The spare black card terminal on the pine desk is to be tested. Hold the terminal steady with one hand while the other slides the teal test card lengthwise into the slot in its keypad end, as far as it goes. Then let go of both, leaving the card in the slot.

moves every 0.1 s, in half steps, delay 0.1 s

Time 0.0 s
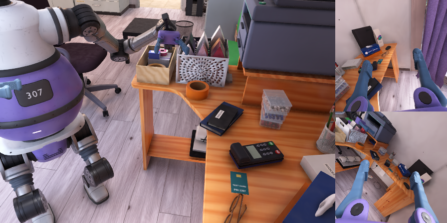C537 R412587380595507532532464412100e324653378 L509600468511507401401492489100e443638555

hold
Le497486514
Le496464534
Le494450542
Le494448542
Le497446538
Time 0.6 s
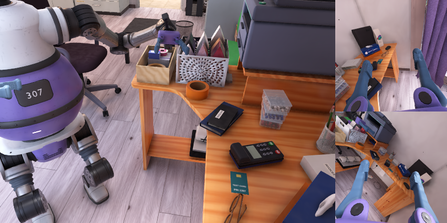C537 R412587380594507532532464412100e324653378 L509599468511507401401492488100e442628563

Le498446534
Le498446530
Le500460522
hold
hold
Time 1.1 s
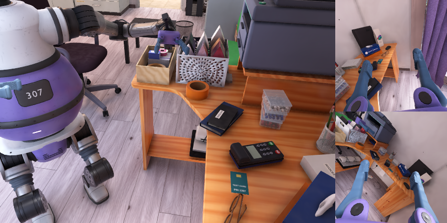C537 R412587380594507532532464412100e324653378 L509600468511507401401492488100e441617570

hold
R507508505494500497489 L508510489503500494496e510512492
R516516513489500496478 L517524477504502489493e522528480
R528528524479500492500 L532542461508502481500e540544463
R537540531472498488472 L543558447511502474492
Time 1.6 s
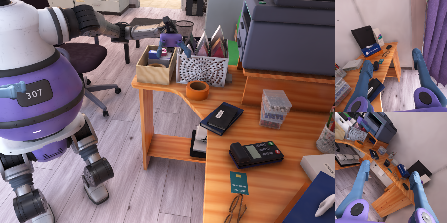C537 R415590383595506531531455416078e324655381 L513605463511509401401501489093e446623565

R543550533468498488500 L548564438512504470500
R545554529466498485491 L551566434515504466496
R545558521466498485500 L552566432515504464500
R545564511466500485492 L550566430515504464496
R544568504466500487500 L548562430515504464500
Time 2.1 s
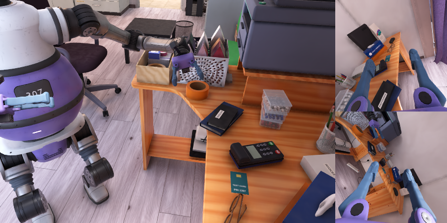C537 R426603389595504532525430433055e322659389 L525621447510517402405530495081e461625557

R543570500464498487491 L545556433515504464496
R543572498464498485500 L543548437517504467500
R543572498464500485492 L540542438517502467495
R543570500464500487500 L539534442517502465500
R543568500466498487495 L536528448517504465496
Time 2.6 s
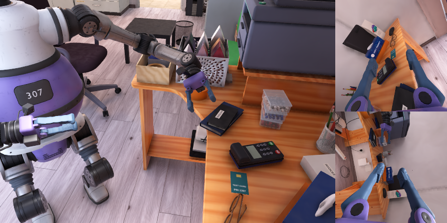C537 R439623389595502531515409461035e320660394 L537634429513527405419559506072e477625544

R541566500466498485500 L534520451517504467500
R539562499468498488500 L531514453517502467495
R529546499475500491500 L528506459519502465500
R518530499481500492500 L527502462520502467495
R508516500466500487500 L523498464520500467500
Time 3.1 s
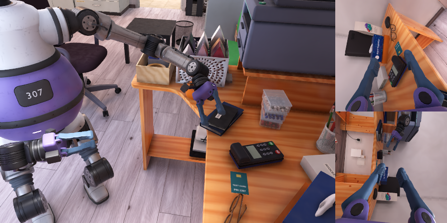C537 R449638389595500532504401487030e323661395 L545638416521537410443580520059e487621532

R502504500445500481500 L521498463522500468495
R500498500425500476500 L521496465522498470500
R500500500412500471500 L519496465524496472494
R500500500406500468500 L517498463526494472500
R498500500404500468500 L517500463528494473495
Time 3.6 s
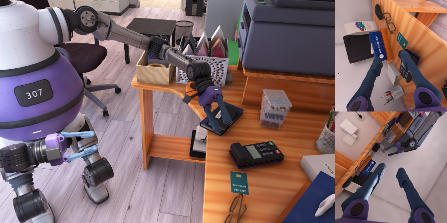C537 R449640389595500532481419556030e322660392 L552638405536549421469586540047e494619519

R500500500404500468500 L519502463527492477500
R500500500404500468500 L520504461528488479494
R500500500404500468500 L520506461530486479500
R500500500405500466500 L519508463530484481494
R500500500405500466500 L521510463531482486500
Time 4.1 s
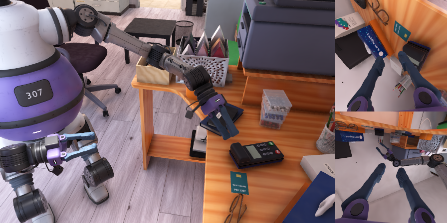C537 R449640389595500532468502595030e321659389 L557639394554560441480577560030e496622499

R500500500404500468500 L521512463532482490494
R500500500404500468500 L521512463532480492500
R500500500404500468500 L519512463532478494497
R500500500404500468500 L515514464529480497500
R500500500404500468500 L510514467526480501500
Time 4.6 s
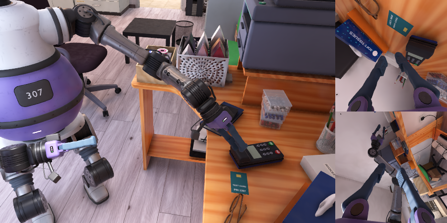C537 R449640389595500532482583552030e321658387 L562643384567569472472558576021e494618472

R500500500410500469500 L506510477520484502500
R498500500422500473500 L503504486516494501500
R500500500452500485500 L503504494525514497500
L500502498538538491500
L500502500551556489500e513484509
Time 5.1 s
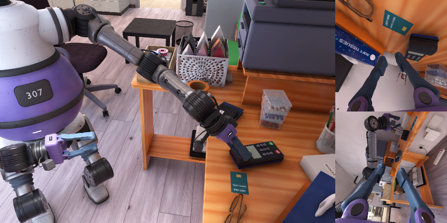C537 R449640389595500532500600500030e320657386 L564644380568572486474542587021e491612460

L500500500561566487500
L500498500566570486500
L500500500568570486500
L500500500568570486500
L500500500566570486500
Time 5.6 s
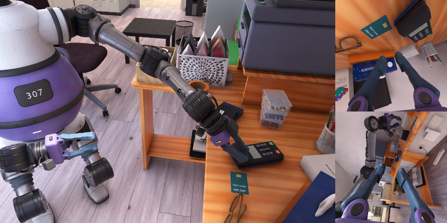C537 R449640389595500532500600500030e320657386 L563644380568572486542477588021e494607461

R498500500 L500500500566570486500
L500500500568572486500
L500500500568572486500e509476504
L500500500566570486500
L500500500566570486500
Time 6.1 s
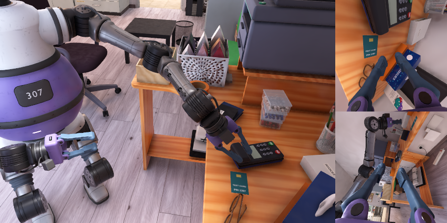C537 R449640389595500532500600500030e320657386 L564644380568572486573436524021e495603462

L500500500568570486500
L500498500568570486500
L500500500566572486500
L500500500566572486500
L500500500568570486500
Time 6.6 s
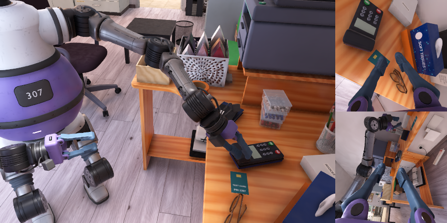C537 R449640389595500532499600500030e320657386 L564644380568572485545443431021e497598463

L500500500568570486500
L500500500566570486500
L500500502561566487500e504482501
L500502500555558488500
L502512498534536494500
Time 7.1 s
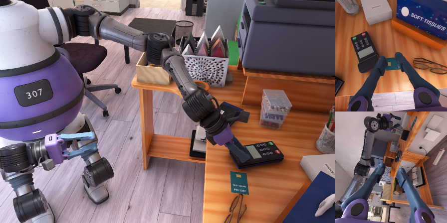C537 R449640389595500532500600500030e320657386 L564644380568572486485495401021e497594462

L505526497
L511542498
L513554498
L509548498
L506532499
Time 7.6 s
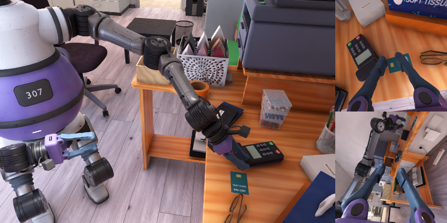C537 R449640389595500532499600500030e320657386 L566654380568572486479500402021e495598459

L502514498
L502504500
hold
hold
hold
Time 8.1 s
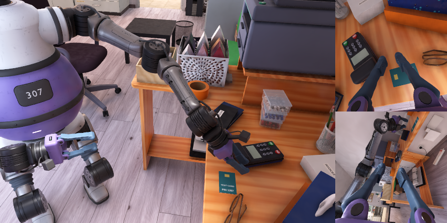C537 R449640389595500532499600500030e320657386 L566657380568572486479500402021e494600457

L490510498500498498500
L478520496500496498500
L467534494500492500500
L464542495500490500500
L474544497500494500500
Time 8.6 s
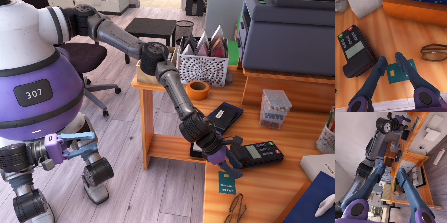C537 R449640389595500532499600500030e320657386 L560664379569572489485500401021e492603456

L488540498
L496528499500498500500
L498518500
L498514500
hold
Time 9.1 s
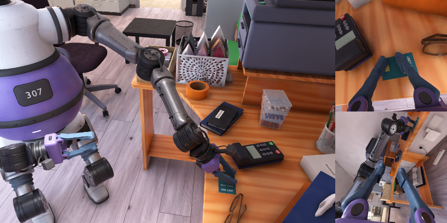C537 R449639389595500532500600500030e320657386 L559669378570571490486500401021e489606453

hold
hold
L496514499502506502500
L492514500502512502500
L486514499500522502500e526496535
L480514498500530502500
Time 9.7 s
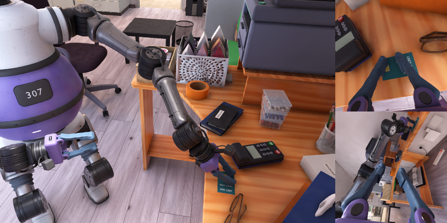C537 R449640389595500532500600500030e320657386 L558669378569571486480500402021e491606455

L476514499502534502500
L474516499502536502500
L474516499502536502500
L474516499504536503500
L474516499504538503500
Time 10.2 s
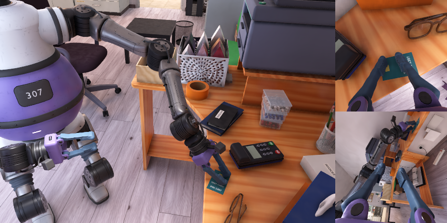C537 R449639389595500532500600500030e320657386 L552669377562571465451500413021e498604468

L473514501502538502500
L473516501502536502500
L476516499502532502500
L480514500502524502500
L485514501502518500500
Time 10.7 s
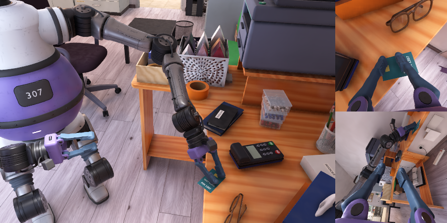C537 R449639389595500532500600500030e320657386 L546669377548571448427499432021e501602478

L491514502
hold
L496514501
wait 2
L496506501
L496496501
L496478501500500502500
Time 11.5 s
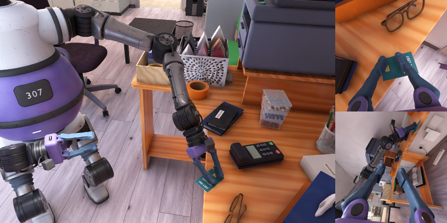C537 R449640389595500532500600500030e320657386 L545669377545571446423500436021e502602480

L496458501495496503500
L487458502485492503500
L481472503477488506505
L477484502472484507500
L473490501470482507500
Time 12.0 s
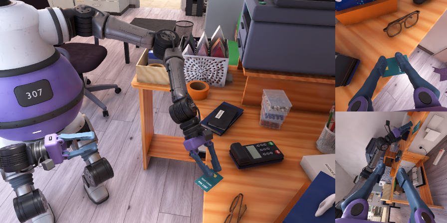C537 R449640389595500532500600500030e320657386 L542661377546567442427491432021e503600485

L473494503468480508500
L473494503468480508500
L475496503468480508500
L475498501468482508500
L477500502468482508500
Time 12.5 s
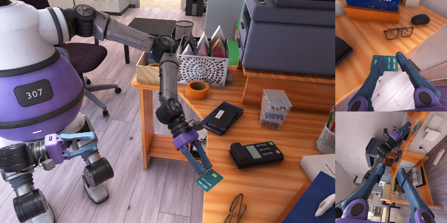C537 R449640389595500532499600500030e320657386 L534659378554550433443462427026e500612493

L479500502468480508500
L479500502468480508500
L481502503468482508500
L481504503468482508500e479540502
L483506503468480508500e476540497
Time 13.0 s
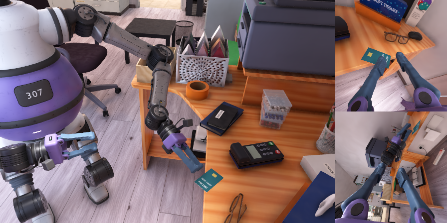C537 R449640389595500532499600500030e320657386 L528659379563534430460437433026e495623496

L485508501468480506500e472542495
L487510502468480506500
L489512502468482508500
L489512502468482508500
L491514502468480508500
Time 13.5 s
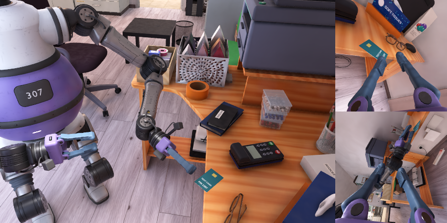C537 R449640389595500532499600500030e320657386 L525661379573519434477417450026e487635493

L492514500468480508500
L492518500468482508500
L493518503468482508500
L495520503468480508500
L498520502470480509500
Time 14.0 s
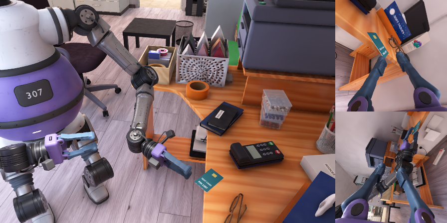C537 R449640389595500532499600500030e320657386 L523666380583506445491404475026e477644487

L496520501470482509500
L498518502472484507500
L498516502480488506500
L498510502487492504500
hold
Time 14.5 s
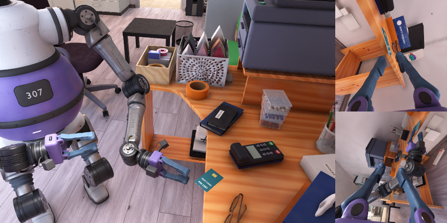C537 R449640389595500532499600500030e320657386 L522670380590500456499400497026e471648482

hold
L502500500500500500500
hold
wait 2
L507500495500500500494
L516500491500500500491
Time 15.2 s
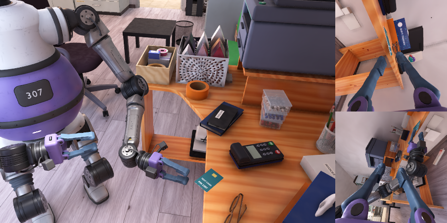C537 R449640389595500532499600500030e320657386 L522671380591500457500400500026e470649481

L525500488
L529500485
L530500483
L525500486
L518498491
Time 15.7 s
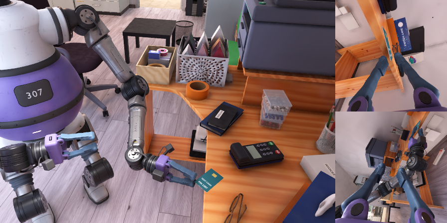C537 R449640389595500532499600500030e320657386 L529671377591499458499400500017e471646475

L511500496
hold
hold
L500500500500500500483
hold
hold
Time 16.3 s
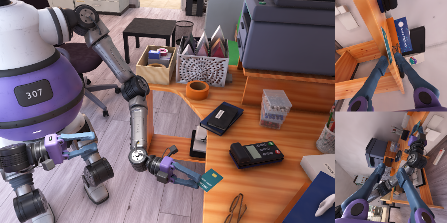C537 R449640389595500532499600500030e320657386 L531671376591500457500400500017e471646475

hold
hold
hold
hold
hold
L500492500
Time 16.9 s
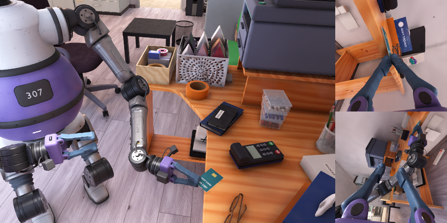C537 R449640389595500532499600500030e320657386 L531671376591500458500400500000e471646475

L498482502
L489462504500502500500
L479444504e519494528
L470430509500504500500e522492533
L461424511500506500500e520494536
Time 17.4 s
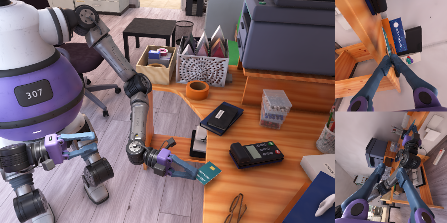C537 R449640389595500532499600500030e320657386 L527659377590500456500400500000e475645480

L454426516500508500500e514496535
L446436516498508500500e510498532
L433458520498510498500
L420478523500512498500
L416486525500512500500
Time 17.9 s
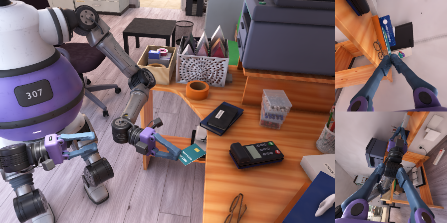C537 R449640389595500532500600500030e320657386 L510645382585500447500400500000e477645490

L412490526500512500500
L410494526498514498500
L410496526498514500500e488508528
L409496528500514500500
L409494528500514500500
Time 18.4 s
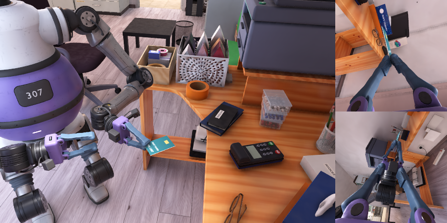C537 R449640389595500532500600500030e320657386 L488642389578500438500400500000e474647497

L410494526500514500500
L410494526500514500500
L414494524498512500500
L423494522498512498500e482512507
L442496515500508498500e489508504
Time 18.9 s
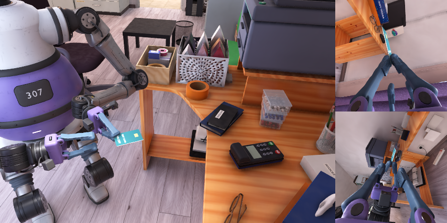C537 R449640389595500532500600500030e320657386 L463641396570500428500400500000e468651502

L464496509500506500500
L483498505
hold
hold
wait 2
R508500501500500498490
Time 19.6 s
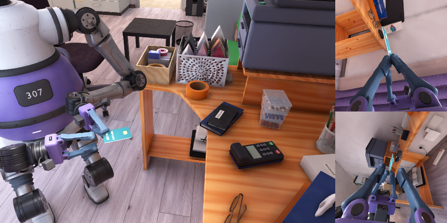C537 R449640389595500532499600500030e320657386 L456640398567500426500400500000e466653503

R515502505500500498487
R525502507
R531502510
R529502510
R525500509
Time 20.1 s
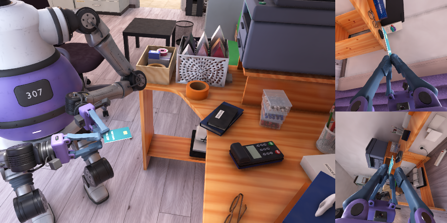C537 R455640391595499533500600500017e326657387 L456640398567500426500400500000e466653503

R519500506
R513500505
hold
hold
R500500500500500502483
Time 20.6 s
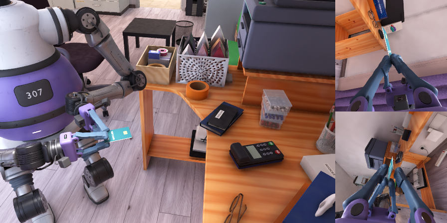C537 R459640392595500532500600500017e329657388 L456640398567500426500400500000e466653503

hold
hold
hold
hold
hold
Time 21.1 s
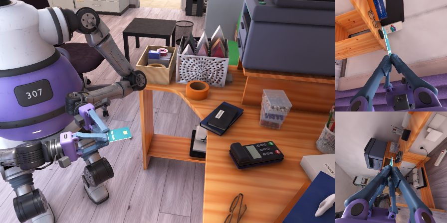C537 R459640392595500532500600500000e329657387 L456640398567500426500400500000e466653503

L500500500500500500518
hold
hold
hold
Le509496496
Le521490488
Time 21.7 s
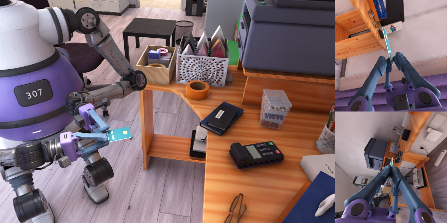C537 R459640392595500532500600500000e329657387 L456640398567500426500400500024e466653503

Le528484483
R500500498 L500500500e526484483
R504500489 L497500504e514490490
R510500478 L497500507
R513498476 L497498507
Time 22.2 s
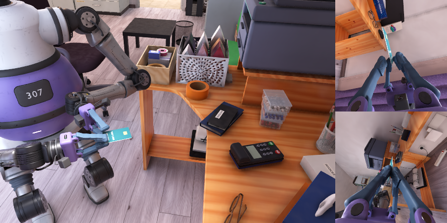C537 R459640390595500532500600500000e330656386 L456640399567500426500400500024e471649500

R512498478 L500494508
R509500483 L508476501501500496500e499500506
L519456496502500490500
R502500498 L530430490501500482500
L543412486499502475494
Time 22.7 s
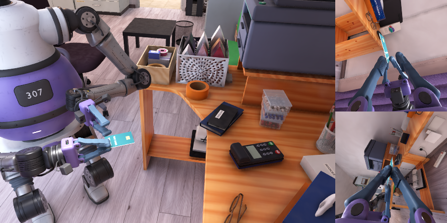C537 R462640386595500533500600500000e333655385 L458633399567497426495400499024e474648500

L552414481495504471500
L559426481494508466489
L567442478493510464500e561436524
L574458477492514466500e557430533
L578476476496516467500e547432542
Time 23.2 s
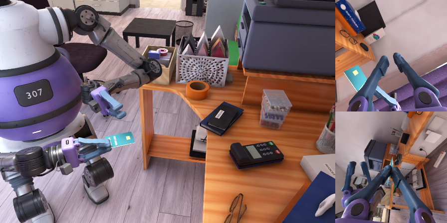C537 R462640386595500532500600500000e333655385 L475613394558474422465406505013e489632504

L584490477500518467500e538434544
L589502482508520471500
L590512487515520474500
L589522491521518475500
L591530495528516479500
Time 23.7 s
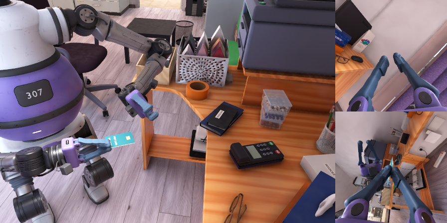C537 R462640386595500532500600500000e333655385 L496612389536466413444418509013e496618513

L589536501532512484500
L586538506534508484500
L582540507535504486500
L580540509537500489500
L575540510537498489500
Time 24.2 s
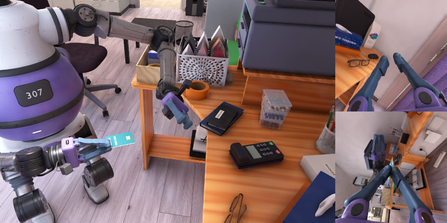C537 R462640386595500532500600500000e333655385 L520621389523488403431428493013e499607519

L575536514537498489500
L572534516537496489500
L571532513537494489500
L567530513537494489500e500510488
L564528514537492489500
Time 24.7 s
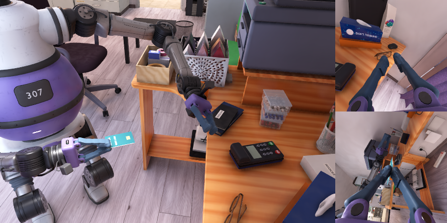C537 R462640386595500532500600500000e333655385 L540631392526519405424443468013e500602519

L562528516537492489500
L561520512535490488500
L551520510537492489500
L547518511537492489500
L542516512536492491500
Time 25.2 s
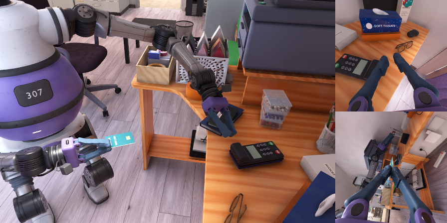C537 R462640386595500532500600500000e333655385 L556638396536546419422467446013e502604512

L539514511536492491500
L532514512538492493500
L526514513536492495500
L520510512527492497500
L513508509519494497500
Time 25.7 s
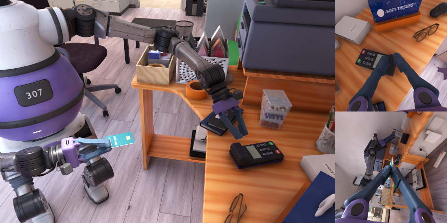C537 R462640386595500532500600500000e333655385 L567643400546569444425495433013e504601501

hold
hold
hold
hold
hold
L502506500500496500500
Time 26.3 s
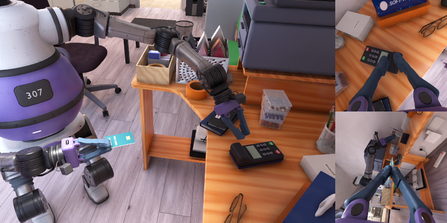C537 R462640386595500532500600500000e333655385 L568643400548571449427500432013e504601499

L502512498500490500500
L503520494500482500500
L505528493500476500500
L505536493500476500500
L505536495500480500500
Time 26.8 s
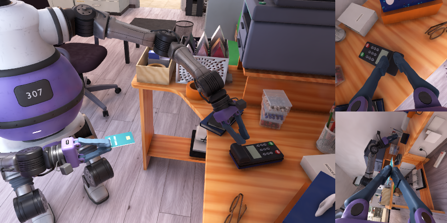C537 R462640386595500532500600500000e333655385 L569648399554572456438500422013e503603496

L505534497500488500500
L502532498
L500522500
L498514500
L493510503
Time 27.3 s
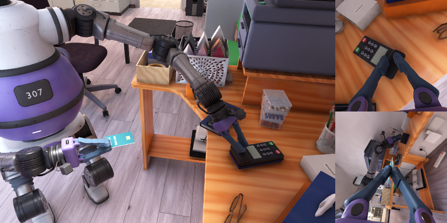C537 R462640386595500532500600500000e333655385 L570656399558571460444500417013e502607492

L486510508
L475510516
R500500500 L465510522
L459510525
L456510528
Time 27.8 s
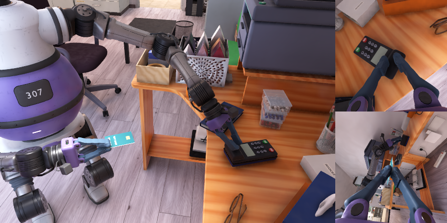C537 R462640386595500533500600500000e333655385 L564656402558571460444500417013e502607497

L456510526
L461510523
L470510517
L481510513
L491504506504498503500
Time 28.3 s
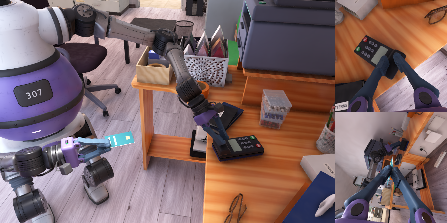C537 R462640386595500533500600500000e333655385 L554656407558571460444500417013e502606506

L497494504
L502476502501494504500
L508460501501486506540
L516464503502478509540e507484475
L522474502502472511540
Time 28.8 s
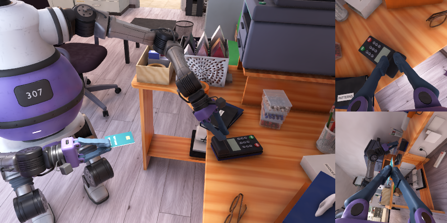C537 R462640386595500532500600500000e333655385 L556649408558574468453499412023e503604504

L522488502504468513540
L524500503504466513540
L524506503504466513540
L524506504504466513540
L524504504504466513540
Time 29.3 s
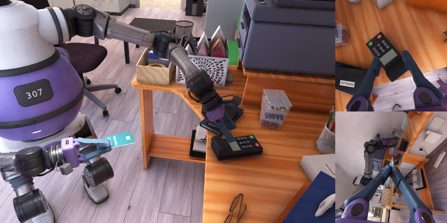C537 R462640386595500532500600500000e333655385 L562649409555582488483498402053e503604491

L524504503502466511540
L522504502502468511540
L520504504502472511520
L514502503502480509500
L506502501503486505500
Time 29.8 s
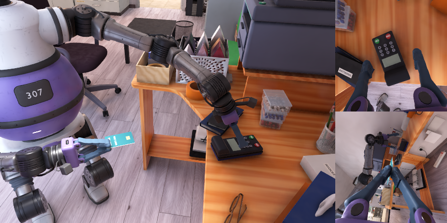C537 R462640386595500532500600500000e333655385 L567650410548588503509499400099e501603479

hold
L502500500
hold
hold
hold
L504512503500498500500
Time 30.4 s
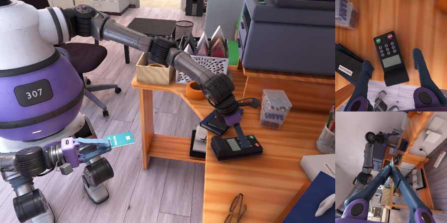C537 R462640386595500532500600500000e333655385 L568650410547588506513500401099e500602475

L507524507500494500500
L511538508500492500500
L512546510500492500500
L509550508500494500500
L505548505500496500500
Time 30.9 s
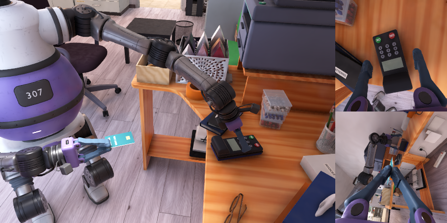C537 R462640386595500532500600500000e333655385 L570659412546588509519500402099e499605472

L502542502
L502534500
L500524500
L500516500
L500508500
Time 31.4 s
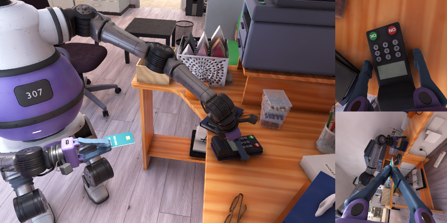C537 R462640386595500532500600500000e333655385 L571668413546588510520500402099e497608470

hold
hold
L500500500498500500470
hold
hold
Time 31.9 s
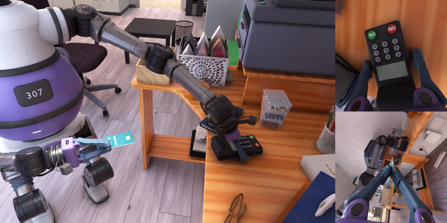C537 R462640386595500532500600500000e333655385 L571669413546588509520500402088e497608470

hold
hold
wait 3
L500490500
L500478500500502500500
L498458500500508500500
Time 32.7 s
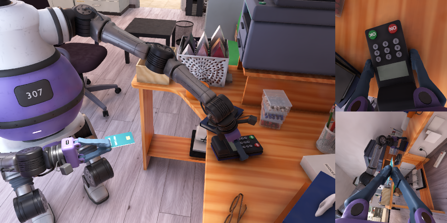C537 R462640386595500532499600500000e333655385 L571668413546588509520500402087e497608471

L494446497500516500500
L491442496500524500500
L484446497500532500500
L478452496500536500500
L474458495500538500500
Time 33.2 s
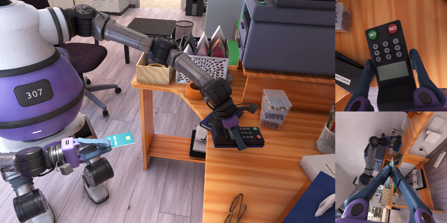C537 R462640386595500533500600500000e333655385 L568654412548588499498500400087e501604480

L471464494500538502500
L471466494500536502500
L471468492500536500500
L469470492500538500500
L469474494502538500500
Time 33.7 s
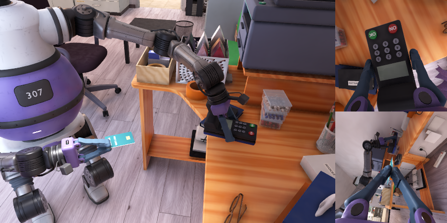C537 R462640386595500533500600500000e333655385 L560645410544588482463500407087e503602492

L469478494500536500500
L469484494500536502500
L471492494500538502500
L469496494500538500500
L468498496500536500500
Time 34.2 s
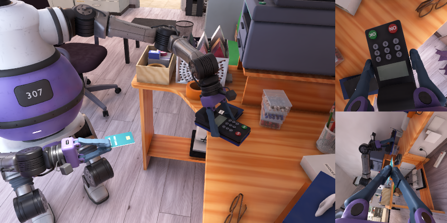C537 R462640386595500533500600500000e333655385 L551642408534588467430500429087e504600501

L469498494500536500500
L469496494500538500500
L468498496500538500500
L468498496500536500500
L468498496500536500500
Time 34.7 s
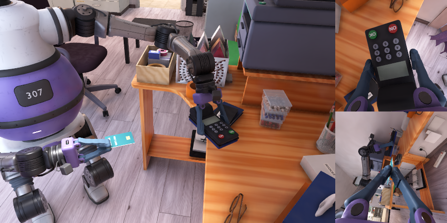C537 R462640386595500532500600500000e333655385 L542642407520588457409500458087e504600505

L468496496500538502500
L468496496502538502500
L468498496502536500500
L467498494500536500500
L468498496500538500500
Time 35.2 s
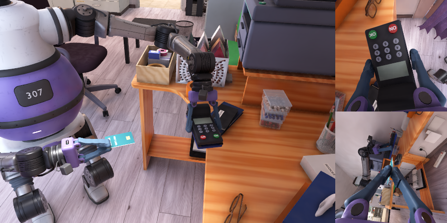C537 R462640386595500532500600500000e333655385 L534642406505588453401500488087e503600506

L468498498500538500500
L468498496500538500500
L468498496500536500500
L470496496500536500500
L468498498500538500500
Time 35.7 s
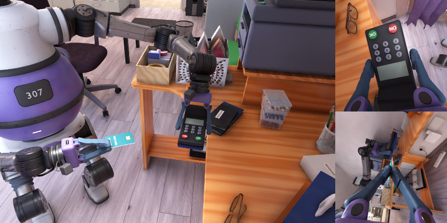C537 R462640386595500532500600500000e333655385 L526642404488588454403500524087e503601504

L468498498500538500500
L468498498500536500500
L468496498500536500500
L468496498502538500500
L470498498502538500500
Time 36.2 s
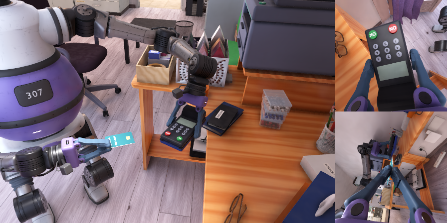C537 R462640386595500532500600500000e333655385 L517642404473588461418500557087e503602500

L470498496500536500500
L468498498500536498500
L468498498500538498500
L470498498500538500500
L470496498502536500500
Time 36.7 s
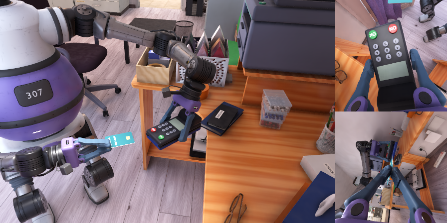C537 R462640386595500532500600500000e333655385 L507642403460588475447500585087e503603492

L470496498502534500500
L472498497500528500500
L474498497500520500500
L480498496500512500500
L489498496
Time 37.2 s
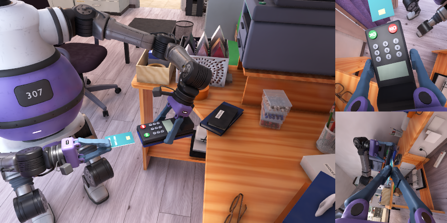C537 R462640386595500532500600500000e333655385 L500642402455588485468499595087e502604486

L494498499
hold
L500496500
hold
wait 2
R502500498
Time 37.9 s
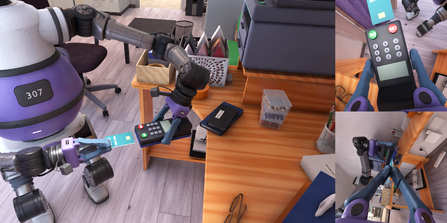C537 R462640386595500532500600500000e333655385 L499642402455588485468499595087e502604486

R507500497
R509500498
R508500500
R510500502
R511500504
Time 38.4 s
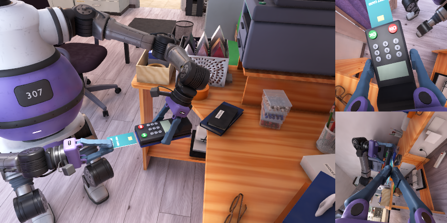C537 R464640386595500533500600500000e334655385 L499642402455588485468499595087e502604486

R517500507
R519500508
R513498505
hold
hold
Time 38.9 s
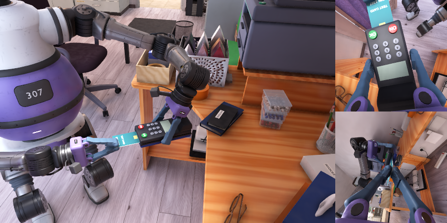C537 R468640387595500533500600500000e338654386 L499642402455588485468499595087e502604486

R498500500
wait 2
R506500503
R513500505
R523498508
R530500512
R536500513
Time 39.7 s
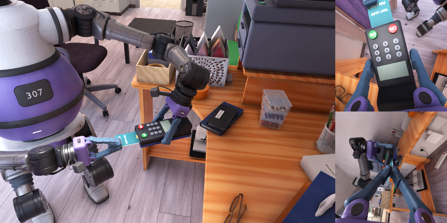C537 R470640388595500533500600500000e341654386 L499642402455588485468499595087e502604486

R536500513
R532498512
R526500511
R521500508
R515500505
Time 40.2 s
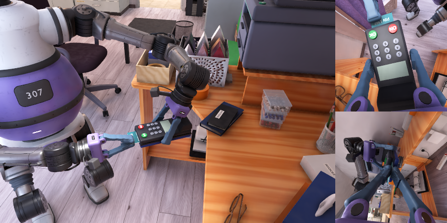C537 R479640391595500533500600500000e349652389 L499642402455588485468499595087e502604486

R510498502
R507498503
R507500503
R506500503
hold
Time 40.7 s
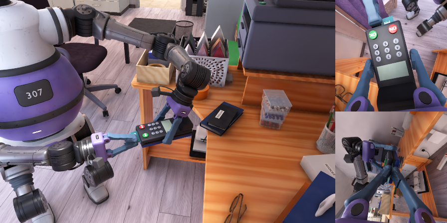C537 R482640392594501533499600500000e352651389 L500642402456589485467499595087e502603486

hold
R500498500
R498498500500502498530
R498498500
hold
hold
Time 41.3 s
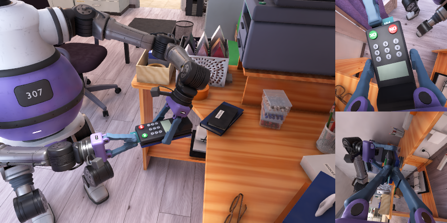C537 R481640392594500533500600500011e351651390 L499641402455588485468499595087e502604486

hold
hold
R496500499 L502498500
R485500495 L507498503
R473500491 L515498505500498500500
R468500488 L528496505500492500500
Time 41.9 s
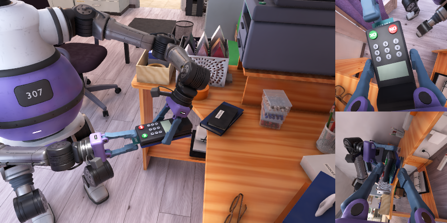C537 R479640391595500532500600500036e348652389 L500642402455588485467499595087e502603487

R469500490 L540496506500484498500
R481502494 L548498503498474498500
L551498500498468500500
L553498500500464500500
L553498500500462500500
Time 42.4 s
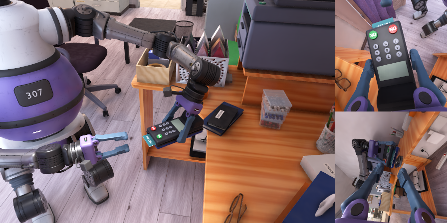C537 R474640389595500532500600500036e344653388 L512642403460588476448500585087e503602490

R500498500 L553498500500462500500
L553498498500464498500
L553496498500464498500
L555496500498462500500
L555500500498462500500
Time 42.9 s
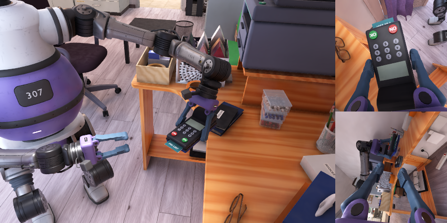C537 R474640389595500532500600500036e344653388 L525642402470588464423499564087e503602492

L553504500500464498500
L551504500500464498500
L551504500500462500500
L551504501500462500500
L551506500500464500500
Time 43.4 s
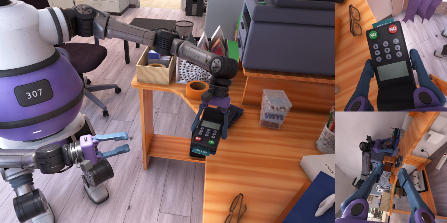C537 R474640389595500532500600500036e344653388 L540643402484588455406500533087e504601493

L551508501500464498500
L549510501500464498500
L547510501500462500500
L547512501500462500500
L545514500500464498500
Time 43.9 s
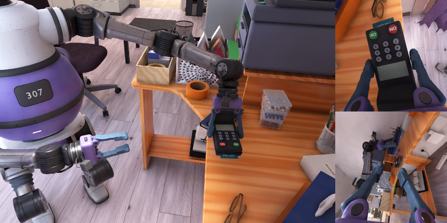C537 R474640389595500532500600500036e344653388 L555647402502588453400499494087e503601490

L544514502500464498500
L542516502500462500500
L542518502500462500500
L538522501500464498500
L534524502500464498500
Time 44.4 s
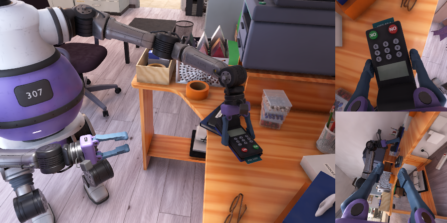C537 R474640389595500532500600500036e344653388 L566651403517588456407500463087e503602486

L526532501500466500500
L520538502500472500500
L512544500500482500500
L506544501500490500500
L500538500500494500500
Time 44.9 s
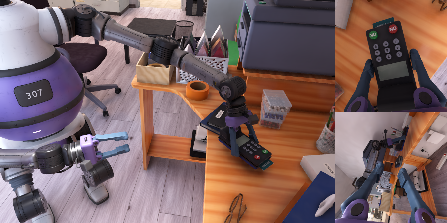C537 R474640389595500532500600500036e344653388 L574663403529588463421500438087e500606479

L500528502
L500516500
L500508500
hold
hold
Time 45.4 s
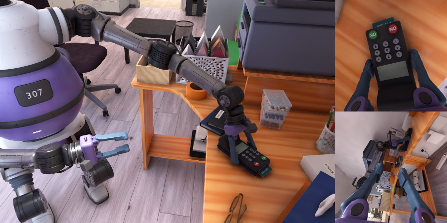C537 R474640389595500532500600500036e344653388 L574669403530588463422500437087e499608477

L500500502
hold
L500502502502500500513
hold
hold
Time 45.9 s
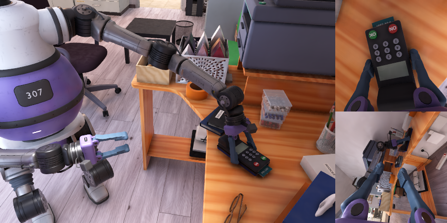C537 R474640389595500532500600500036e344653388 L574669403530588463422500437093e499607477

hold
L500498500
L500488500
L500476500
L500454500498500500500
L498434502496502497500
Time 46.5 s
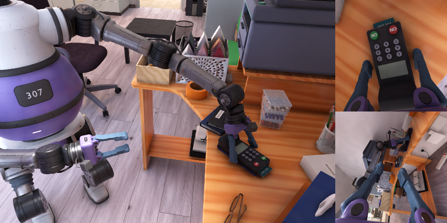C537 R474640389595500532500600500036e344653388 L574666403530588464422500437100e501605479

L493420507491500492500
L489414514484500487500
L486412520479500484500
L484414519477500483500
L487434514480502486500
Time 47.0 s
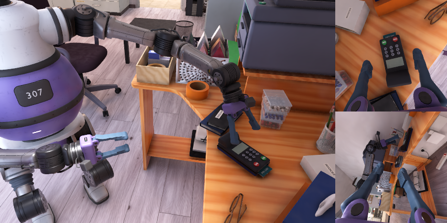C537 R474640389595500532500600500036e344653388 L571643406539579453423500437100e504600501

L492460509487502491500
L495480503493500497500
hold
hold
hold
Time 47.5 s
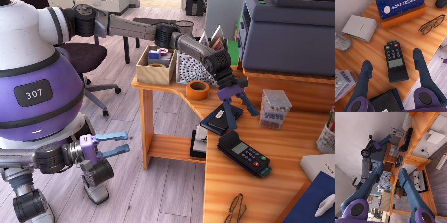C537 R474640389595500532500600500036e344653388 L569635408544572446422500437100e504599506

hold
hold
hold
hold
hold
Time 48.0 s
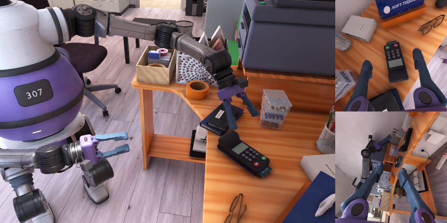C537 R474640389595500532500600500036e344653388 L569635408543572446422499437100e504599506

hold
hold
hold
hold
hold
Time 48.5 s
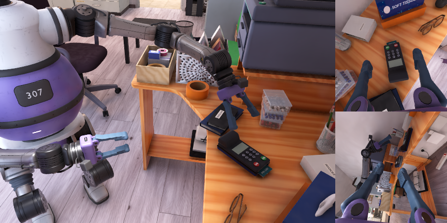C537 R474640389595500532500600500036e344653388 L569635408543572446422499437100e504599506

done
